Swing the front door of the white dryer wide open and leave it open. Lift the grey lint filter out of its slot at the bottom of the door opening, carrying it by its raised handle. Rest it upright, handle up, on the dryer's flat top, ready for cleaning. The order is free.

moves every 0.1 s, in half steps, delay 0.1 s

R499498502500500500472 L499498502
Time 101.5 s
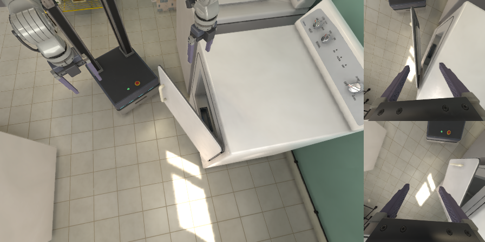C570 R420637334500600500578500562080e407574356 L522637370500600500578500562080e506574389

R506498499497496497500 L500498503497500497500
R514498499492490494500 L501498506492498494500
R527496499486484489500 L500496513488498490500
R540492499483478483500 L502494517484496487500
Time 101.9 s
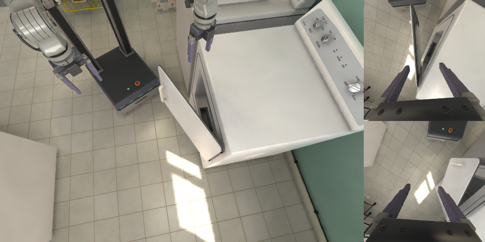C570 R423637334505600495574500567066e407574358 L522637371504600495578500563080e504574394

R547490502482474481500 L503490518481496485500
R549488506482474481500 L503488518480496484500
R552484512482474478500 L504486521478496482500
R556482517485474477500 L505482522479496481500
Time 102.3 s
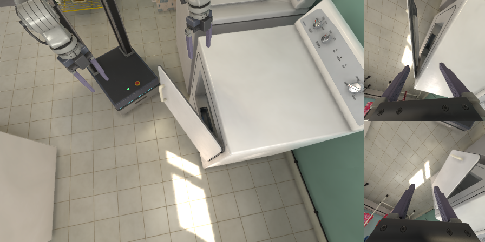C570 R434635335521597484560500580052e407574365 L523635375516597481576500565080e497574406

R558478524485474477500 L505480525479496481500
R559476532486472476500 L504476527479496481500
R557476541488470477500 L502474532479494481500
R555474550491470480500 L497472539481494482500
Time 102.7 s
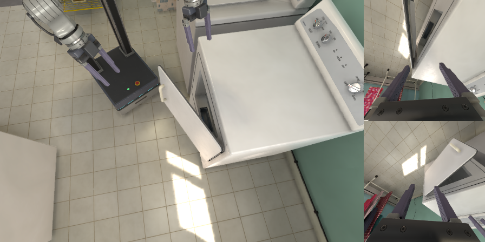C570 R445631340538591481544500590052e407575371 L524632379528591469574500567080e491575416

R552474560494470479500 L491472552483496483500
R544476569495468481500 L483476566486496486500
R538480580495466483500 L474484574489494491500
R532482588497464487500 L471490574494494495500
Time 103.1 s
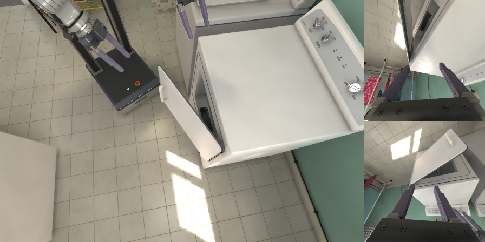C570 R457626355555583489519500598052e406575382 L521626393540583460571500571080e479575437

R524486594499462492500 L468494574498494499500
R516490598501462493500 L467496576500494500500
R509492600501462496500 L466498573
R504494601503462497500 L467498569500496500500
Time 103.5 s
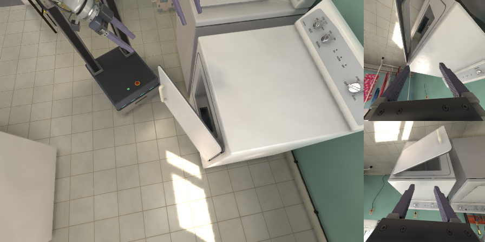C570 R461624376560580505492501600052e406574391 L514626409542582460568501573080e470574452

R499496587501468498500 L473500558
R497496564501476498500 L480500543503496500500
R496498540501484498500 L487500526
R499498517 L494498511
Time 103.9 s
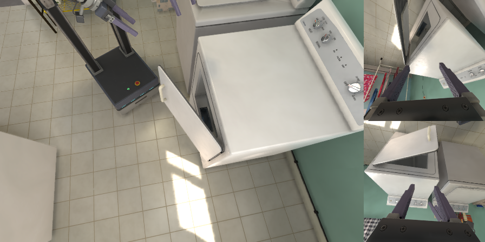C570 R460624391559579516473500596052e405574398 L509626419543582462566500575080e464574460

R501498506500498500500 L499498502500500500500
L500498500
hold
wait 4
R498498499
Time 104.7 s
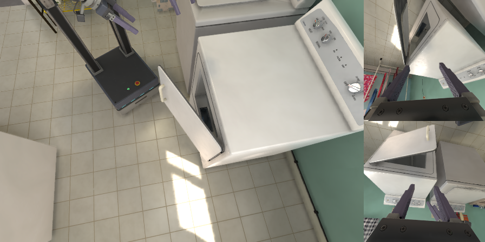C570 R460624391559579517472500596052e406574398 L509626419543582462566500575080e464574460

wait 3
R500500500 L498500499
R500506500e501508498 L498506499e500508500
R500516500e498518499 L500516500e499518502
R500524500e498526499 L500524500e499526502
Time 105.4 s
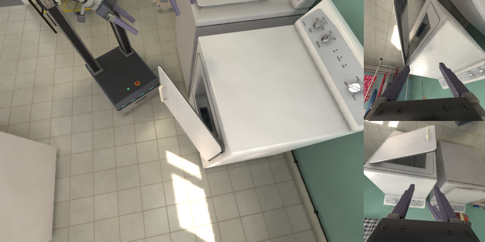C570 R460626391559579517472500596052e406576398 L509628419543582462566500575080e464576460

R500532500e498534499 L500532500e499534502
R500538500e500540500 L500538500e500540500
R500546500e503542500 L500546500e503542500
R500552500e504544501 L500552500e505544497
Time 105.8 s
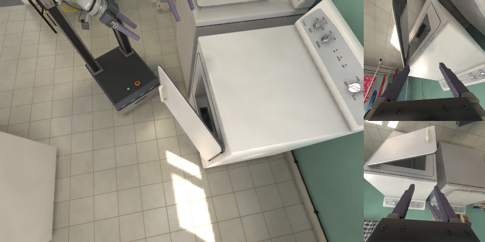C570 R460634391559579517472500596052e406584398 L509636419543582462566500575080e464584460

R498554499e504544501 L500554500e505544497
R498552499e503544500 L498552499e501544498
R498552499e503544500 L497552500497500497500e501544498
R499552502e503544500 L499552502e503544500
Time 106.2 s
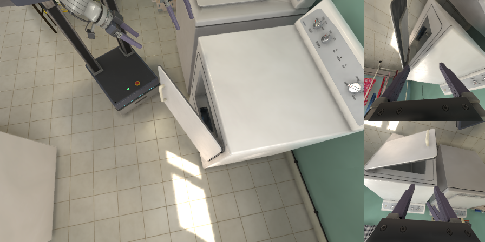C570 R460643391558580516472500596052e406592398 L509645419542583463566500575080e465592460

R499550502e502544501 L500550500e503544500
R500550500e500544500 L500550500e501544498
R498550499e501544498 L500552500e501544498
R500550500e501544498 L500552500e501544498
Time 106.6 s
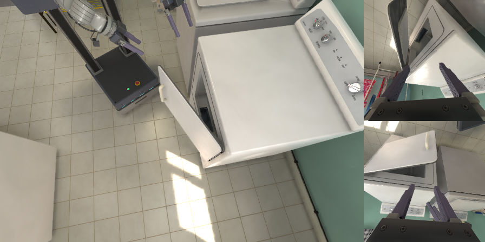C570 R460655391558580516472500596052e406604398 L509656419542583463566500575080e465604460

R500550500e501544498 L500550500e501544498
R500552500e501544498 L500552500e501544498
R500550500e501544498 L500552500e501544498
R500550500e501544498 L500552500e501544498
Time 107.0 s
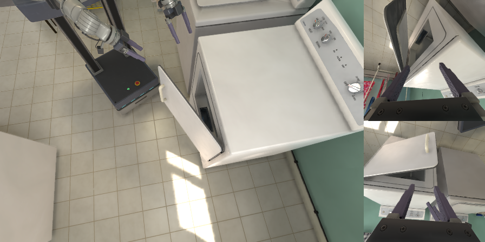C570 R460663391558580516472500596052e406612398 L509665419542583463566500575080e465612460

R500550500e501544498 L500552500e500544500
R498550499e500544500 L498550499e500544500
R498548499e500544500 L498550499e500544500
R500552500e501544498 L499552502e501544498
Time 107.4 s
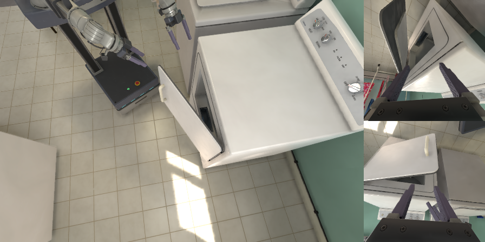C570 R460674391558580516472500596052e406624398 L509676419542583463566500575080e465624460

R500550500e500546500 L500550500e500546500
R500550500e500544500 L500550500e500544500
R499550502e500544500 L500552500e501544498
R499550502e500544500 L500550500e501544498
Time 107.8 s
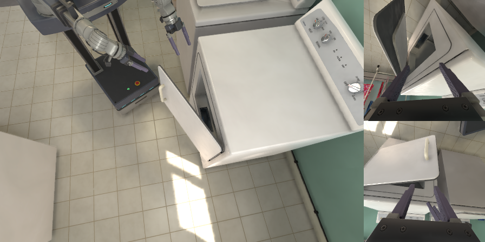C570 R460684391558580516472500596052e406634398 L509686419542583463566500575080e465634460

R500550500e501544498 L500550500e501544498
R498548499e501544498 L499550502e500544500
R500548500e498544499 L499548502e500544500
R500544500e498544499 L500544500e496544502
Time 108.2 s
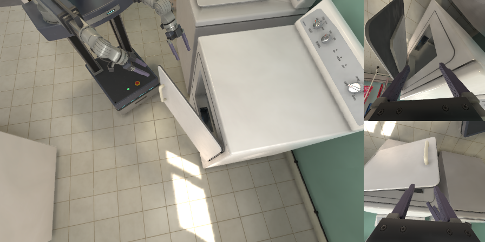C570 R460694391558580516472500596052e406644398 L509696419542583463566500575080e465644460

R500536500e496542499 L498536499e496542502
R498524499e496530499 L498526499e496530502
R500512500e498516499 L500514500e500516500
R500504500e500506500 Le500506500
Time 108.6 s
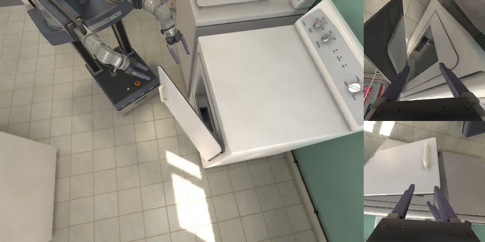C570 R460700391559579517472500596052e405651398 L509702419543582462566500575080e464651460

hold
hold
R500500500 L500500500
R500504500e500506500 L500506500e500506500
R500512500e500516500 L500514500e500516500
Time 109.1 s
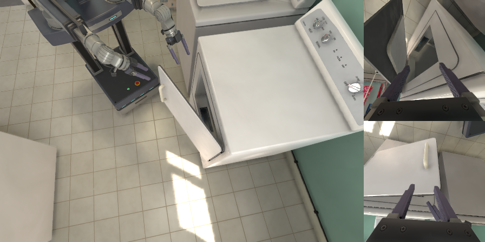C570 R460701391559579517472500596052e406651398 L509703419543582462566500575080e464651460

R500522500e500524500 L500522500e500524500
R500530500e500530500 L499530502e499530502
R499536502e500538500 L499536502e500538500
R499544502e502542501 L498544499e503542497
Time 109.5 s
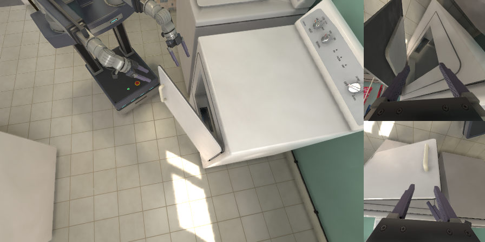C570 R460707391559579517472500596052e405658398 L509709419543582462566500575080e464658460

R500550500e504544501 L498550499e504544495
R500554500e506546499 L500556500e505546494
R500552500e504544498 L500554500e505544497
R500552500e503544500 L500552500e503544497
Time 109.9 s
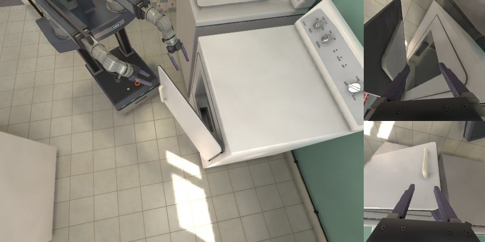C570 R460717391558580517472500596052e406665398 L509719419542583463566500575080e465665460

R498552499e503544500 L500552500e501544498
R498550499e501544498 L500552500e501544498
R498550499e501544498 L500550500e501544498
R500550500e501544498 L500550500e500544500
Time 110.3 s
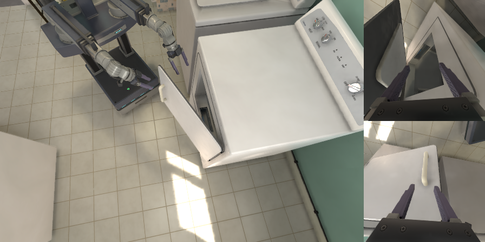C570 R460728391558580516472500596052e406678398 L509730419542583463566500575080e465678460

R500550500e501544498 L500550500e501544498
R500550500e501544498 L500552500e501544498
R500550500e501544498 L500550500e501544498
R500550500e501544498 L500550500e501544498
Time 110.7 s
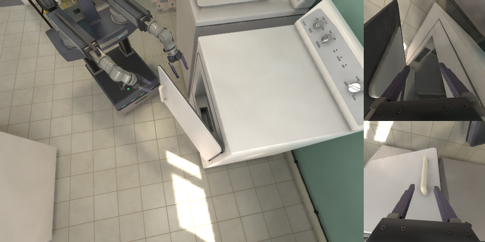C570 R460738391558580516472500596052e406688398 L509740419542583463566500575080e465688460

R500550500e501544498 L500552500e501544498
R500550500e500544500 L500552500e501544498
R500550500e500544500 L500550500e500544500
R500552500e503544500 L500552500e501544498
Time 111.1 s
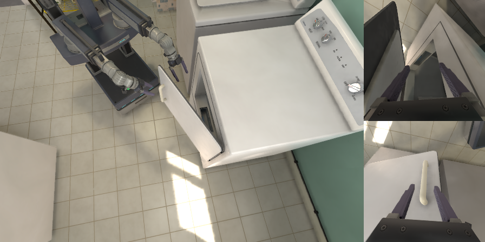C570 R460748391558580516472500596052e406698398 L509750419542583463566500575080e465698460

R500550500e501544498 L498552499e501544498
R500552500e500544500 L498552499e501544498
R498550499e500544500 L499550502e500544500
R500550500e500544500 L500552500e500544500
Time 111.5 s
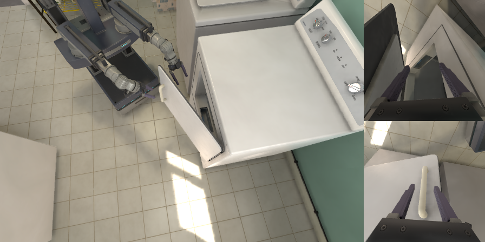C570 R460758391558580516472500596052e406708398 L509760419542583463566500575080e465708460

R500550500e500544500 L500550500e501544498
R500548500e500544500 L500550500e500544500
R499550502e500544500 L499552502e501544498
R499550502e500544500 L500550500e501544498
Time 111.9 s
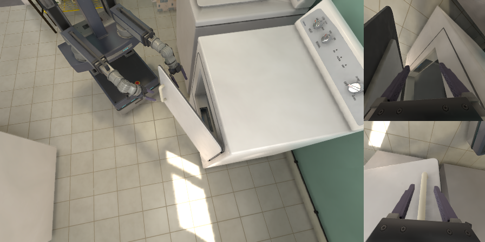C570 R460768391558580516472500596052e406718398 L509770419542583463566500575080e465718460

R500546500e498544499 L500546500e499544502
R498538499e494544498 L500538500e495544503
R498528499e494534498 L500528500e495534503
R500516500e498520499 L500518500e499520502
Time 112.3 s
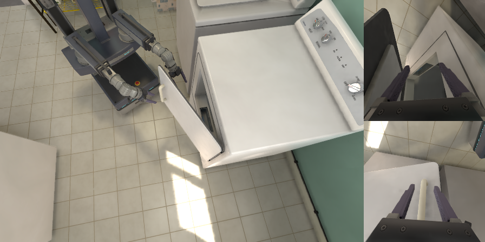C570 R460776391559579517472500596052e405727398 L509778419543582462566500575080e464727460

R502506501e501508498 Le500508500
hold
R500498500
hold
hold
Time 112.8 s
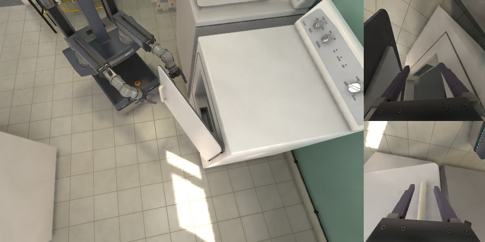C570 R460777391559579517472500596052e406728398 L509779419543582462566500575080e464728460

R519498505
R538498510
R550498515
R550498515
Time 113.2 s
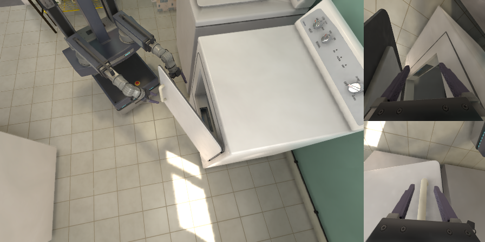C570 R467777393559579517472500596052e411728399 L509779419543582462566500575080e464728460

R547498512
R538498510
R521498506
hold
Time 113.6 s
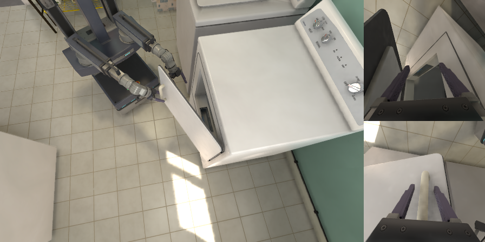C570 R475777395559579517472500596052e419728400 L509779419543582462566500575080e464728460

R500498500
R500498500500500500460
R500498500500500500460
R500498500500500500460
hold
R500498500500500500460
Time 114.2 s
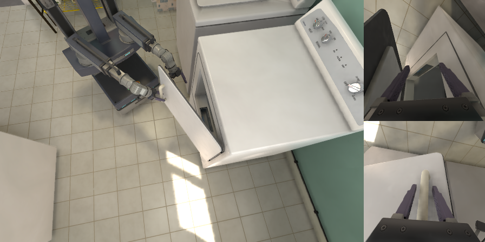C570 R475777395559579517472500596033e419728400 L509779419543582462566500575080e464728460

R498498499500500500467
hold
hold
R495498496
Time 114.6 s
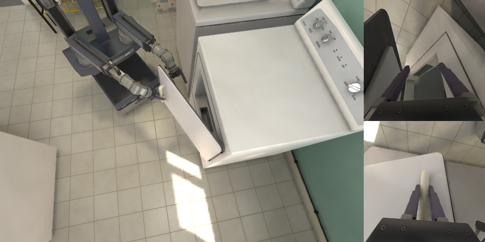C570 R475777395559579517472500596022e419728400 L509779419543582462566500575080e464728460

R488498490500498500500
R475498480500496500500
R465498470
R452498454500498500500
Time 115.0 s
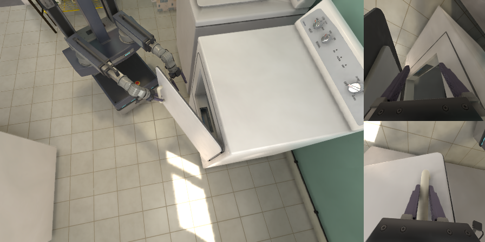C570 R470777391558579519468500595022e415728396 L509779419543582462566500575080e464728460

R441498439500498500500
R433498427500500500500
R432498419500500500500
R433498415500500500500
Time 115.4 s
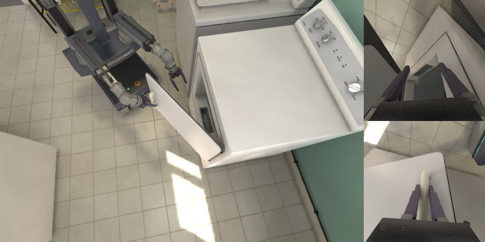C570 R458777380557579524462500592022e408728386 L509779419543582462566500575080e464728460

R437498413500500500500
R441498411500500500500
R445498406500500500500
R449498404500500500500
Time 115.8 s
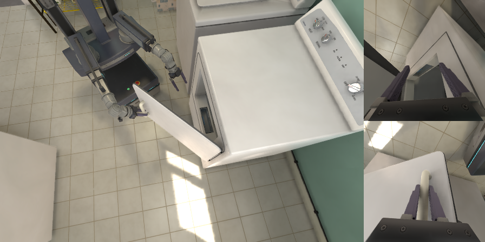C570 R443777360555579528454500589022e396728364 L509779419543582462566500575080e464728460

R451498401500502500500
R457498401500502500500
R459498398500500500500
R465498400500500500500
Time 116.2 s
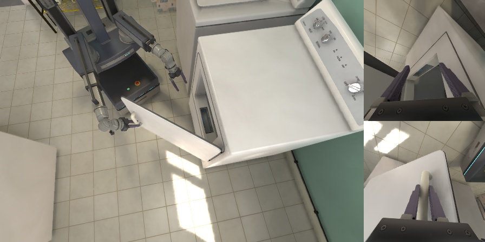C570 R432777340553579532448500586022e389728344 L509779419543582462566500575080e464728460

R471498402500500500500
R480498417500502500500
R486498432500504500500
R494498457
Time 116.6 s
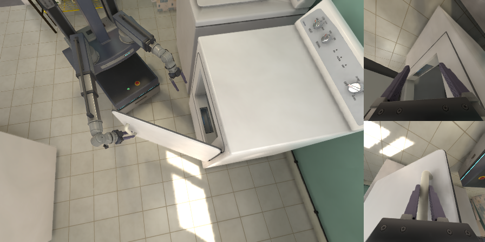C570 R426777323551579535444500583022e386728325 L509779419543582462566500575080e464728460

hold
R505498494
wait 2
R500498500500500500500
hold
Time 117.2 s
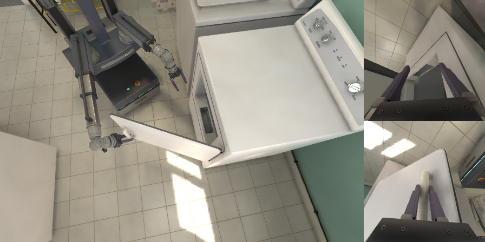C570 R425777321551579535443500582022e386728323 L509779419543582462566500575080e464728460

hold
hold
hold
hold
R502498501500500500512
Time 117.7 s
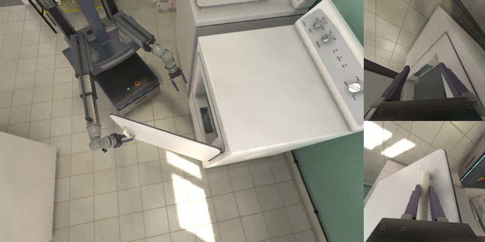C570 R425777321551579535443500582022e386728323 L509779419543582462566500575080e464728460

hold
hold
R500498500
hold
hold
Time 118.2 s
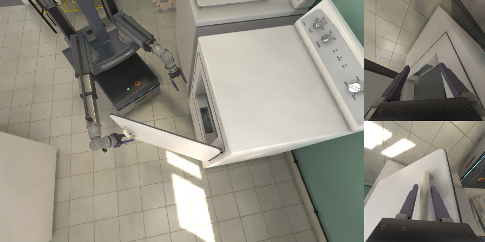C570 R425777321551579535443500582034e386728323 L509779419543582462566500575080e464728460

R489498491500506500500
R469498478500510500500
R444500480500510500500
R419500501499510502500
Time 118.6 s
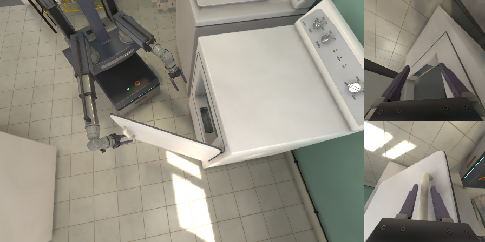C570 R421777318553579532447500585034e379728322 L509779419543582462566500575080e464728460

R410500535499514502500
R416498563500520500500
R436498582500524500500
R459500595499526502500
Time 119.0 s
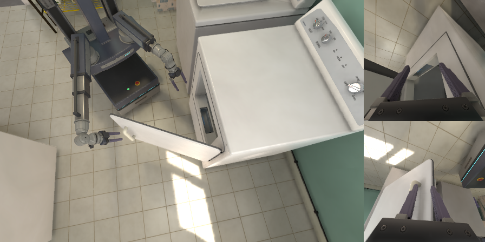C570 R403777326556579525458500591034e362728339 L509779419543582462566500575080e464728460

R488500601502528501500
R516498601502532501500
R543498584500534500500
R562496560498538499500
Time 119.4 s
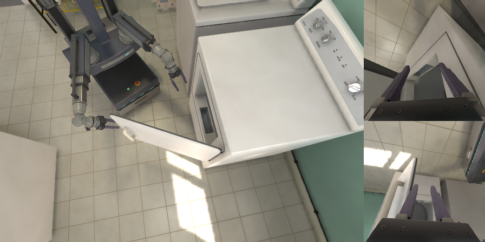C570 R402778347560579513479500598034e361728367 L509779419543582462566500575080e464728460

R573496534501540498500
R577498516501538498500
R578498502500538500500
R575498494498540499500
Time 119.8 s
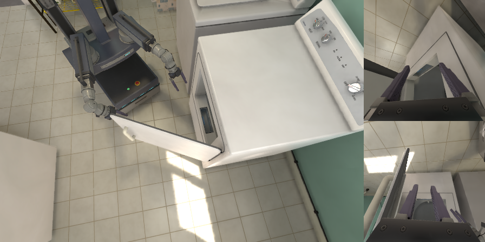C570 R418777354561579495508500600034e373728382 L509779419543582462566500575080e464728460

R570498490500540500500
R567498487501540498500
R564498485501540498500
R558498485500540500500
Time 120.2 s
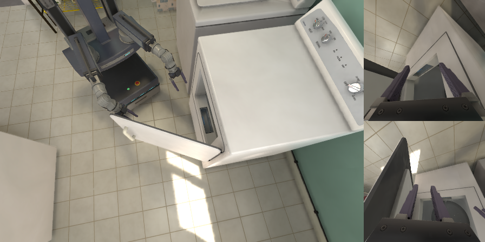C570 R433777352557579478537500593034e386728388 L509779419543582462566500575080e464728460

R555498486500540500500
R551496485498540499500
R547496484498540499500
R542498483500540500500
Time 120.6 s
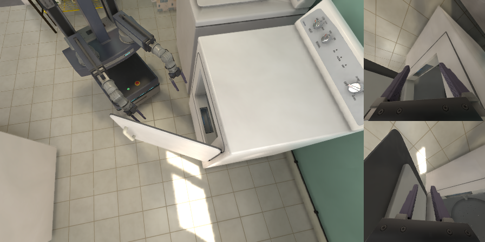C570 R445777348548579461562501578034e401728392 L509779419543582462566500575080e464728460

R538498482501540498500
R534498481501540498500
R527498476500538500500
R521498468500538500500
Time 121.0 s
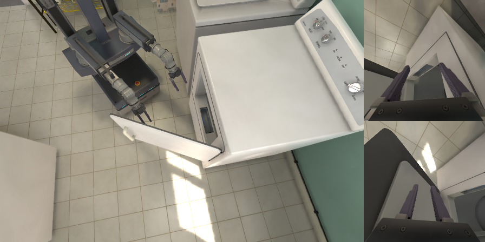C570 R453777344535579449582500557034e414728393 L509779419543582462566500575080e464728460

R511498460501532498500
R502498456500522500500
R494498454500512500500
R487498453
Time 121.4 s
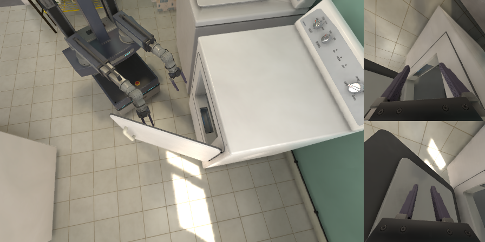C570 R455777335524579443592500539034e421728387 L509779419543582462566500575080e464728460

R480498442
R476498421500498500500
R476498403500496500500
R479498398
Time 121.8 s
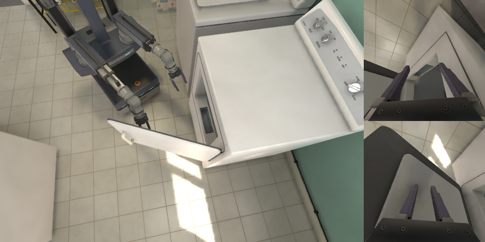C570 R450777321524579443592500539034e418728372 L509779419543582462566500575080e464728460

R483498397500496500500 L502498491500496500500
R486498396 L510496475498492499500
R492498396500498500500 L518494455498486499500
R499496396499496502500 L526494439498480496500
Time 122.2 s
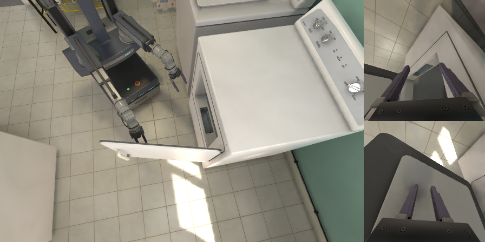C570 R447777299526579444591500541034e417728351 L511779416545581463563500577080e465728455

R506496394 L532492428498476496500
R510498395500496500500 L534492422497474495500
R515498396 L534490422497474495500
R518496399498498499500 L535490425497474495500
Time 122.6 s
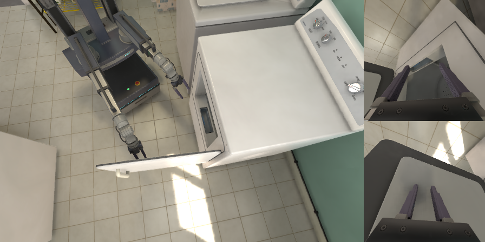C570 R448778276527579445590500544034e419728329 L517778400553579471548500588080e469728435

R526496401498496499500 L537490429497472495500
R531496401 L540490435497472495500
R533498408500498500500 L545490441497472495500
R534496417500498500500 L547490448499472494500
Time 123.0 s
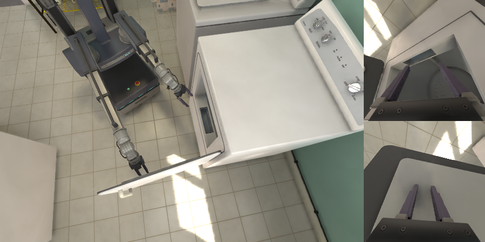C570 R454777254528579445589500546034e425728308 L526776385561577481530500596080e474728416

R533496431499496502500 L548490454499472494500
R528496443 L545490454499472494500
R524496458 L542490457499472494500
R517494470498498499500 L540488457499472494500
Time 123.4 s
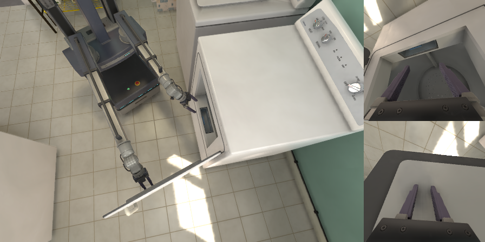C570 R461778240529579446588500547034e431728295 L536775375567574494509500600080e481728397

R506494492 L538488459499472494500
R488496521 L534488461499474494500
R478496544500500500540 L529490467499478494500
R473496550500500500540 L520492475500482497500
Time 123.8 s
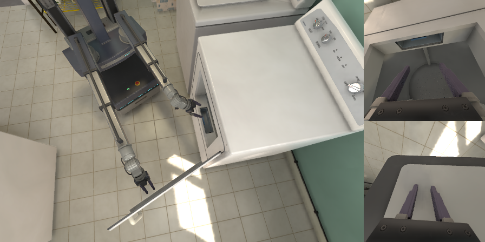C570 R461777240530579446588500548034e430728298 L544773366569571508489500599080e488728381

R477496541500500500540 L513494484500488497500
R488496521500500500540
R497496507500500500537
L499498502500500500500
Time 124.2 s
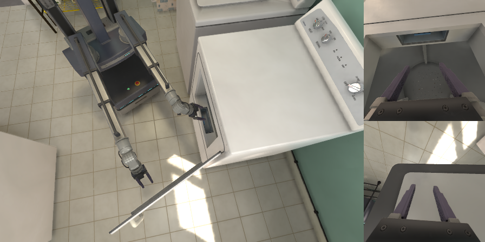C570 R457777247530579446588500548057e427728303 L546772363570571513481500598080e490728377

hold
hold
hold
hold
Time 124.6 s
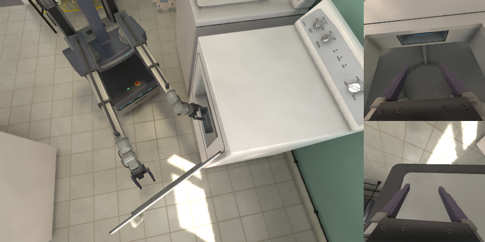C570 R457777247530579446588500548080e427728303 L546772363570571513481500598080e490728376

hold
hold
hold
L500496503
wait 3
R500500500 L502500501
R500510500e500512500 L502510501e500512500
R499524502e500528500 L500524500e500528500
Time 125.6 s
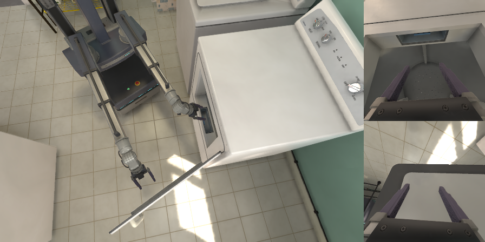C570 R457778247530579446588500548080e427729303 L546773363570571513481500598080e490729377

R499538502e500538500 L499538502e500538500
R500548500e501544496 L499550502e503544500
R500554500e503546493 L499556502e507546501
R499552502e502544494 L500552500e506544499
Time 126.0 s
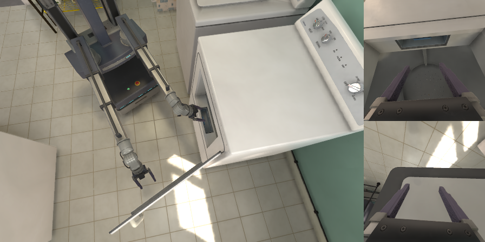C570 R457787247529579447588500548080e427738303 L546782363569571513481500598080e490738377

R499550502e501544498 L500550500e503544500
R500550500e501544498 L500548500e501544498
R500548500e501544498 L499548502e500544500
R499548502e500544500 L499548502e500544500
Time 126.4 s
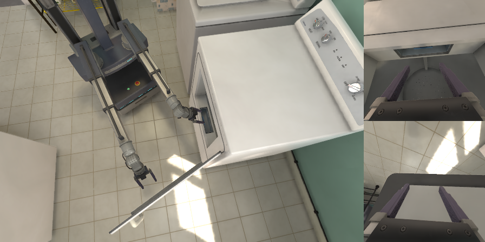C570 R457797247529580447588500548080e427748302 L546792363568572513481500598080e491748377

R499546502e500544500 L499546502e500544500
R500548500e500544500 L500548500e500544500
R500544500e499544502 L500542500e498544499
R502532501e498542506 L500532500e496542499
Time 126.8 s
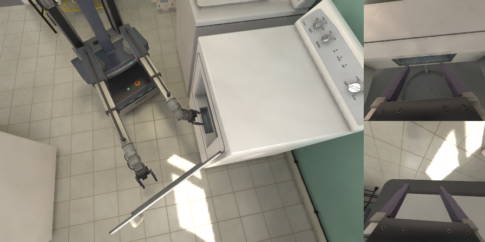C570 R457807247529580447588500548080e427758302 L546802363568572513481500598080e490758377

R500516503e498524506 L499516502e496524499
hold
hold
hold
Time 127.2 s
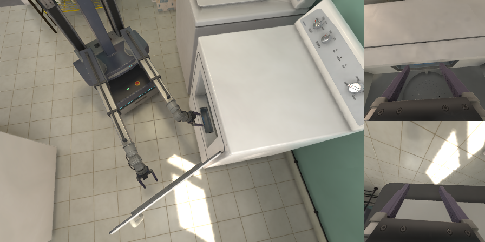C570 R457811247530579446588500548080e427761303 L546806363570570513481500598080e490761377

hold
L520498504
L540500504
L546504506499500504500
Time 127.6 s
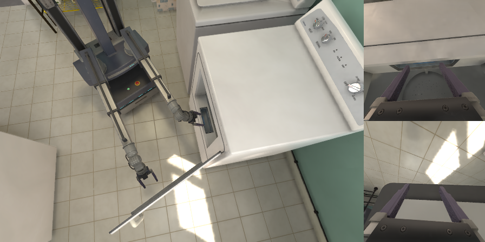C570 R457811247530579446588500548080e427761303 L550806364569571513481500598080e494761377

L537510505498500509500
L525516505497500513500
L512520502497500516500
L504520501497500516500
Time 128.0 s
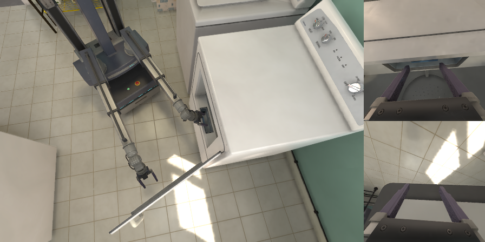C570 R457811247530579446588500548080e427761303 L556809364564576512481500598080e501761377

L500516500496500515500
L496512499498500512500
L496510502498500509500
L499504502
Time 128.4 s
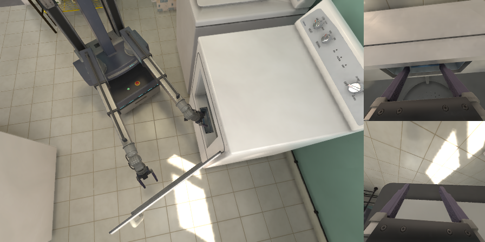C570 R457811247530579446588500548080e427761303 L556813364556582511481500598080e506761378

L499500502499500502500
hold
L500498500500500500460
L500496500500500500460
L500496500500500500460
hold
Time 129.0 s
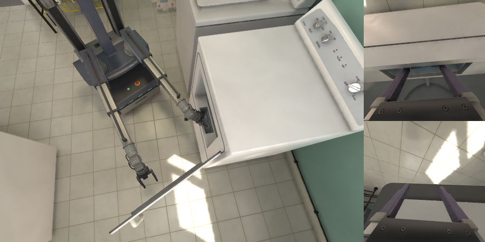C570 R457811247530579446588500548080e427761303 L556813364555583510481500598080e507761378

hold
L500496503500500500460
L500496503500500500490
L499496502500500500490
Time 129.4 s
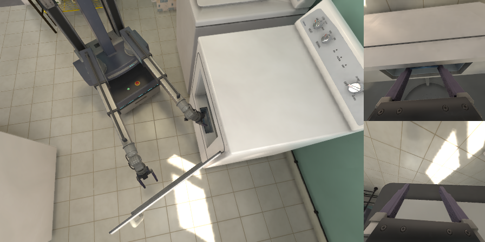C570 R457811247530579446588500548080e427761303 L556813364555583511481500598069e507761378

L500496500500500500490
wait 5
R500494500 L499494502
R500486500e500490500 L499486502e499490502
R499474502e500478500 L500474500e500478500
R499460502e500466500 L500462500e500466500
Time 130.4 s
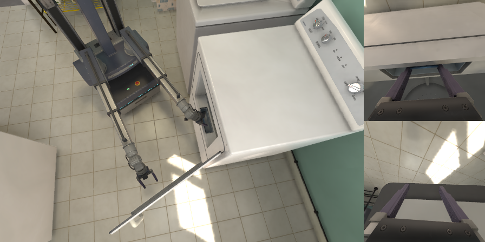C570 R457810247530579446588500548080e427760303 L556812364555583511481500598069e507760378

R500450500e499458502 L500450500e497458500
R500442500e497454503 L499442502e493454502
R499438502e495454506 L499436502e490454500
R499442502e496456505 L499442502e494456501
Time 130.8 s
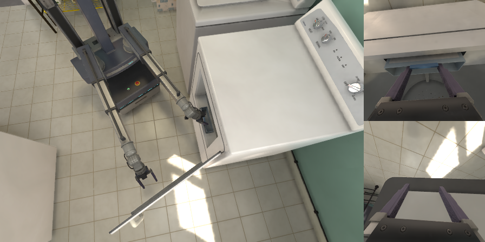C570 R457800247530578445588500548080e426749304 L556802364556582511481500598069e506749378

R500444500e499456502 L500444500e497456500
R500446500e500456500 L500446500e499456502
R499442502e499456502 L500442500e497456500
R499444502e499456502 L499442502e497456500
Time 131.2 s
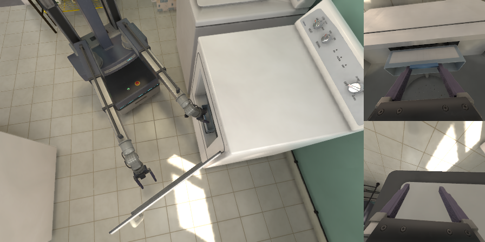C570 R457789247530578445588500548080e426739304 L556792364557582511481500598069e506739378

R500446500e500456500 L499446502e499456502
R500446500e500456500 L500446500e499456502
R499444502e499456502 L500444500e499456502
R499442502e497456503 L499442502e496456502
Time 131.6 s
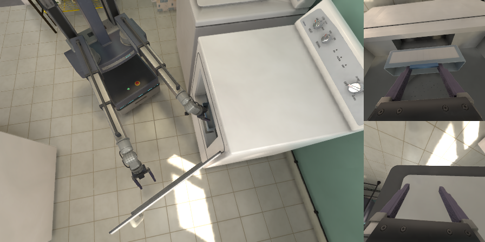C570 R457779247530578445588500548080e426729304 L556782364557582511481500598069e506729378

R500442500e499456502 L499442502e496456502
R500446500e500456500 L499446502e499456502
R499450502e501456498 L500448500e502456501
R499456502e504456495 L500456500e506456502
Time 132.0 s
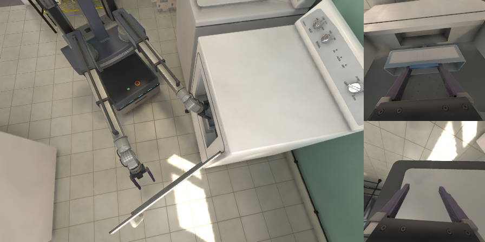C570 R457769247530578445588500548080e426719304 L556772364556582511481500598069e506719378

R499468502e504466495 L499468502e506466502
R500482500e501484498 L500484503e503484503
hold
hold
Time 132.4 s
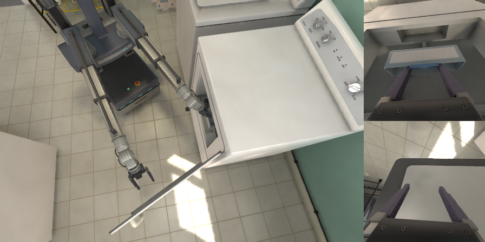C570 R457764247530579446588500548080e427715303 L556767364555583511481500598069e507715378

R500498503
L499496502
R499496502
L486496499
L468496495
L449496493
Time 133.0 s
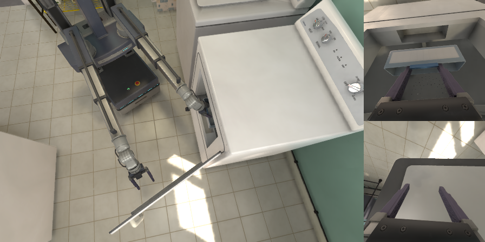C570 R457764247530579446588500548080e427715303 L554767364555583511481500598069e504715378

L435496488
L426496486
L426498486
L436498490
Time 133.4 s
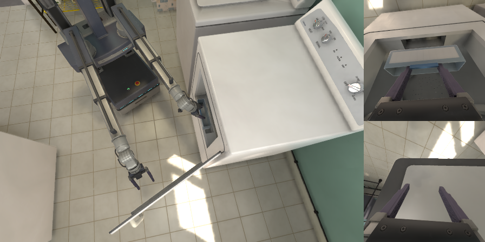C570 R457764247530579446588500548080e427715303 L540767361555583511481500598069e491715376

L452498492
L471498495
hold
hold
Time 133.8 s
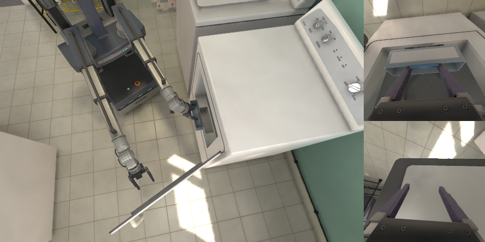C570 R457764247530579446588500548080e427715303 L531767360555583511481500598069e485715375

L500496503
hold
R500494503 L499494502
R502490501 L500490500
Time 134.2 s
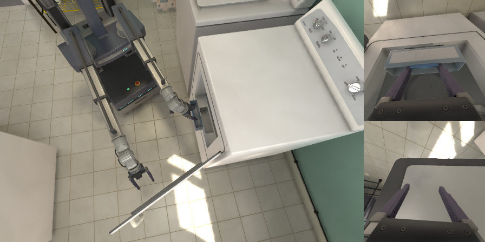C570 R457764247530579446588500548080e427715303 L531767360555583511481500598069e485715375

R500482500e500486500 L500482500e500486500
R499474502e500478500 L500476503e499478502
R499468502e499472502 L500468503e500472503
R499462502e500466500 L499462502e499466502
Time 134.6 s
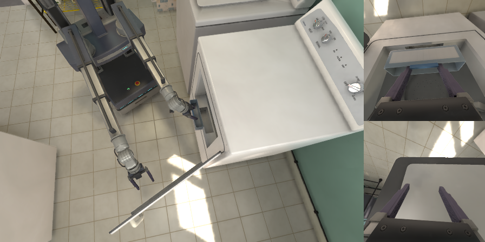C570 R457760247530579446588500548080e427710303 L531763360555583511481500598069e485710375

R500456500e500460500 L500456500e499460502
R499450502e499458502 L499450502e497458500
R499444502e499456504 L499446502e496456502
R499438502e497456507 L499440502e492456501
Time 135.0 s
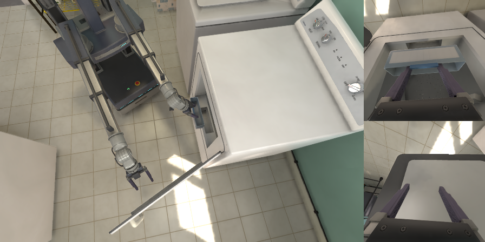C570 R457751247530578445588500548080e426701303 L531753360555583511481500598069e484701375

R500440500e498456506 L502440501e493456499
R502442501e499456504 L500442500e496456502
R500444503e500456500 L499444502e499456502
R499444502e499456502 L499444502e499456502
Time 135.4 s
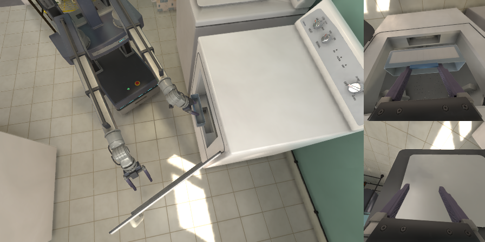C570 R457740247530578445588500548080e426691304 L531743360557582511481500598069e484691375

R499444502e500456500 L499444502e499456502
R500446500e500456500 L499446502e499456502
R499446502e500456500 L499446502e499456502
R499446502e499456502 L500446503e499456502
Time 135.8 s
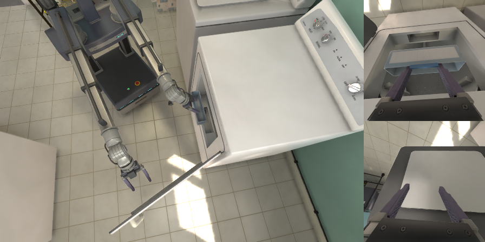C570 R457730247530578445588500548080e426681304 L531733360556582511481500598069e484681375

R499444502e499456502 L502444501e499456502
R502444501e499456502 L500444500e499456502
R500444503e499456502 L499444502e497456500
R499444502e499456502 L499444502e496456502
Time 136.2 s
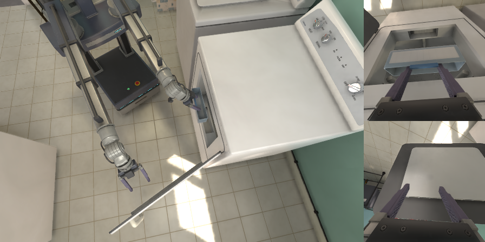C570 R457720247530578445588500548080e426671304 L531723360557582511481500598069e484671375

R499442502e499456502 L499442502e497456500
R500446500e500456500 L499446502e499456502
R499446502e500456500 L500446503e499456502
R499444502e499456502 L500444503e499456502
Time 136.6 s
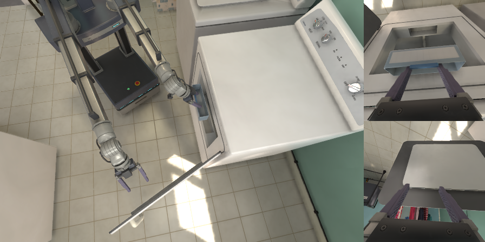C570 R457710247530578445588500548080e426661304 L531713360556582511481500598069e484661375

R499444502e499456502 L499444502e497456500
R500444503e499456502 L499444502e497456500
R500444503e499456502 L500444500e499456502
R500446503e500456500 L500444503e499456502
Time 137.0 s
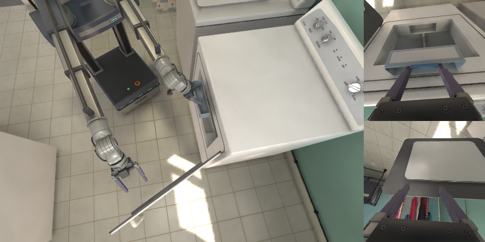C570 R457700247530578445588500548080e426651304 L531703360557582511481500598069e484651375

R500442500e499456502 L500442503e497456500
R499444502e499456502 L499444502e499456502
R499444502e499456502 L499444502e497456500
R499444502e499456502 L499444502e497456500
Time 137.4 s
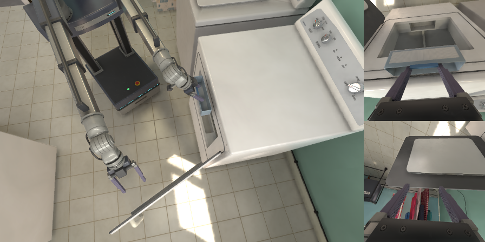C570 R457690247530578445588500548080e426641304 L531693360557582511481500598069e484641375

R499444502e499456502 L499444502e499456502
R499446502e500456500 L499446502e500456500
R499444502e499456502 L500444503e499456502
R499444502e500456500 L500444503e499456502
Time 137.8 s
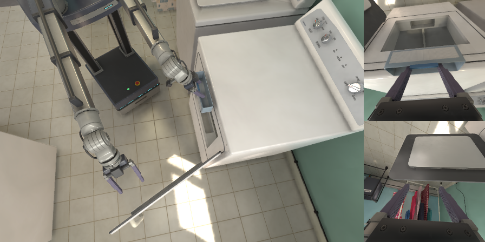C570 R457680247530578445588500548080e426631304 L531683360557582511481500598069e484631375

R500444503e499456502 L499444502e499456502
R500446503e500456500 L499446502e500456500
R500452503e503456497 L499452502e502456501
R499458502e503456493 L500458503e506456502
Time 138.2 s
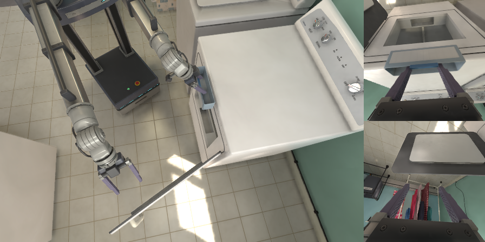C570 R457670247530578445588500548080e426621304 L531673360556582511481500598069e484621375

R499466502e501466496 L500466503e504466501
R499474502e501478498 L500474503e502478501
R499484502e500486500 L499484502e500486500
R499490502e500494500 L499490502e500494500
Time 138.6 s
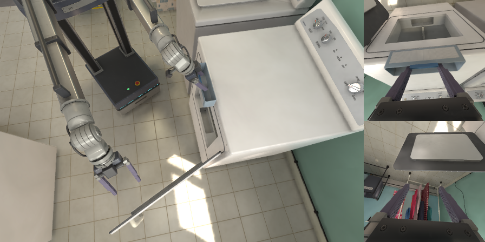C570 R457665247530579446588500548080e427616303 L531668360555583511481500598069e485616375

hold
hold
L503496503
L521496506
R500496503 L541496510
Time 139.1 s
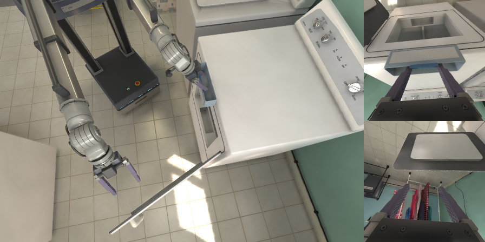C570 R457665247530579446588500548080e427615303 L533667360555583511481500598069e486615375

L564498513
L579496517
L589496520
L589496520
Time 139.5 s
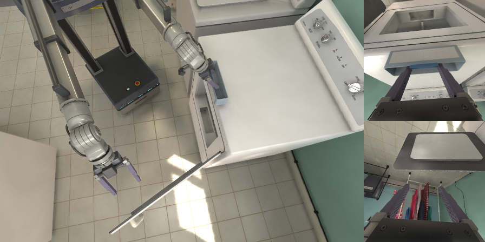C570 R457665247530579446588500548080e427615303 L549668363555583511481500598069e500615377

L592496520
L592496520
L589496520
R499496502 L583496518
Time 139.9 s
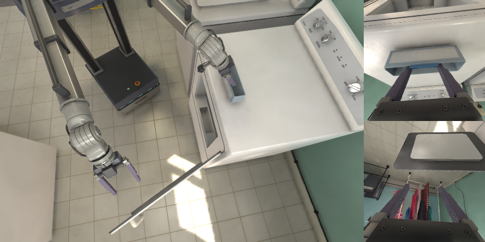C570 R457665247530579446588500548080e427615303 L569668367555583511481500598069e518615380

L567496516
L550496512
L525494507
hold
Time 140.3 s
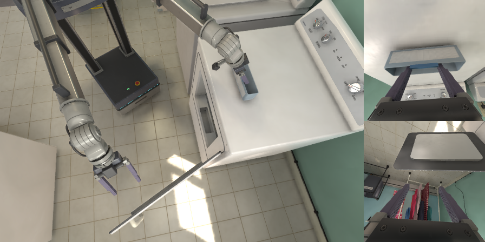C570 R457665247530579446588500548080e427615303 L580668369555583511481500598069e529615381

L499494502
hold
hold
L499498502
R499498502
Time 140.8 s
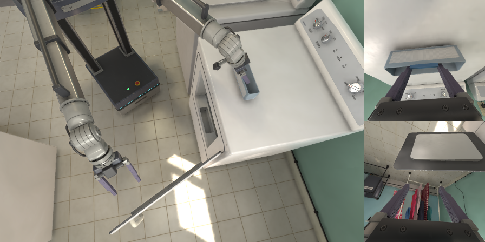C570 R457665247530579446588500548080e427615303 L580667369555583511481500598069e529615381

R499500502 L499500502
R499502502 L499502502
R499504502 L499504502
R499504502 L499504502
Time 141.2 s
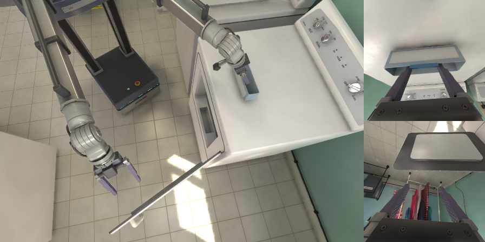C570 R457666247530579446588500548080e427616303 L580669369555583511481500598069e529616381

R499504502 L499504502
R499506502 L499504502
R499506502 L497506503
R497506503 L496506502
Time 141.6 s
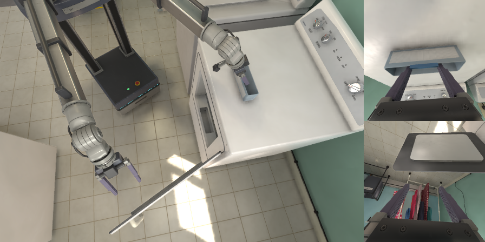C570 R457668247530579446588500548080e427618303 L580670369555583511481500598069e529618381

R497506503 L499506502
R499506502 L499506502
R499496502 L499496502
hold
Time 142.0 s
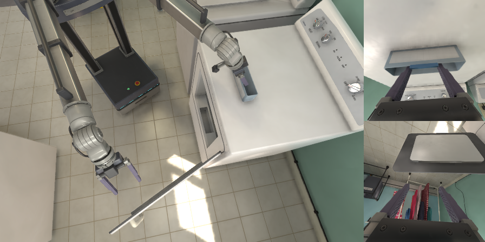C570 R457669247530579446588500548080e427620303 L580671369555583511481500598069e528620381

hold
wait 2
L499496502500500500511
hold
hold
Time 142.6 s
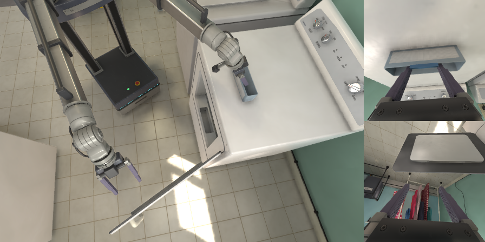C570 R457669247530579446588500548080e427619303 L580671369555583511481500598069e529619381

hold
hold
L499492502501500496500
L499484502500500490500
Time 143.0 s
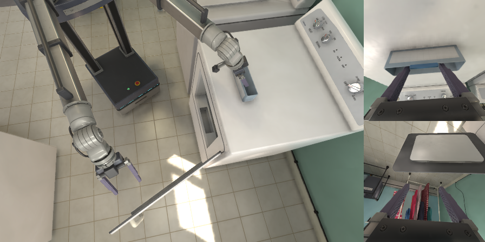C570 R457669247530579446588500548080e427619303 L580671369555583511481500598080e528619381

L497474500503500484500
L496466502505500478500
L476466498505500478500
L444472493503500484500
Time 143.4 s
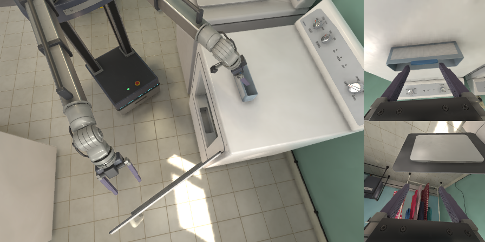C570 R457669247530579446588500548080e427619303 L579666369565575513481500598080e520619380

L422482488500500490500
L413488486
L412492485500500497500
L410494484501500498500
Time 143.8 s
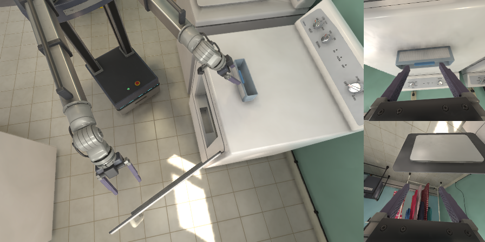C570 R457669247530579446588500548080e427619303 L563664366570570513481500598080e502619378

L420496487
L436496490
L463496495500500500500
L483498499
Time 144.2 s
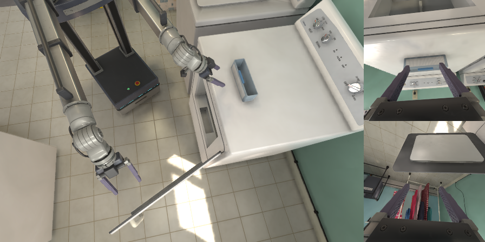C570 R457669247530579446588500548080e427619303 L548663363571570514481500598080e490619376

hold
hold
hold
hold
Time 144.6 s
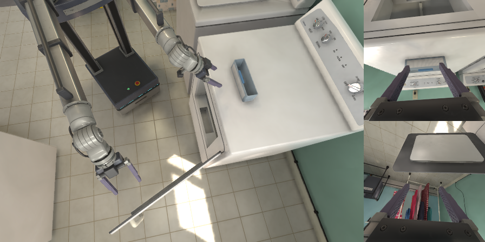C570 R457669247530579446588500548080e427619303 L547663363570570513481500598080e490619376

hold
hold
hold
hold
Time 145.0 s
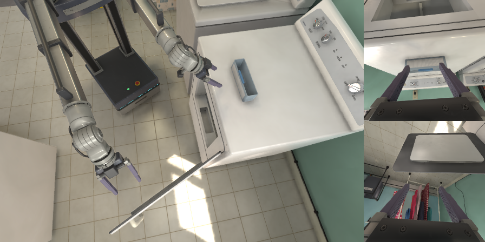C570 R457669247530579446588500548080e427619303 L547663363570570513481500598080e490619376

hold
hold
hold
hold
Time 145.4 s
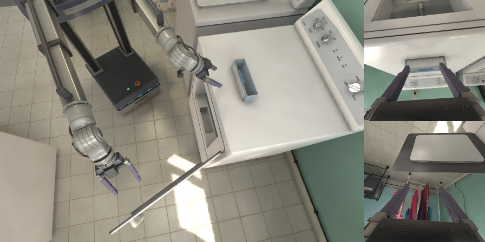C570 R457669247530579446588500548080e427619303 L547663363570570513481500598080e490619376

done
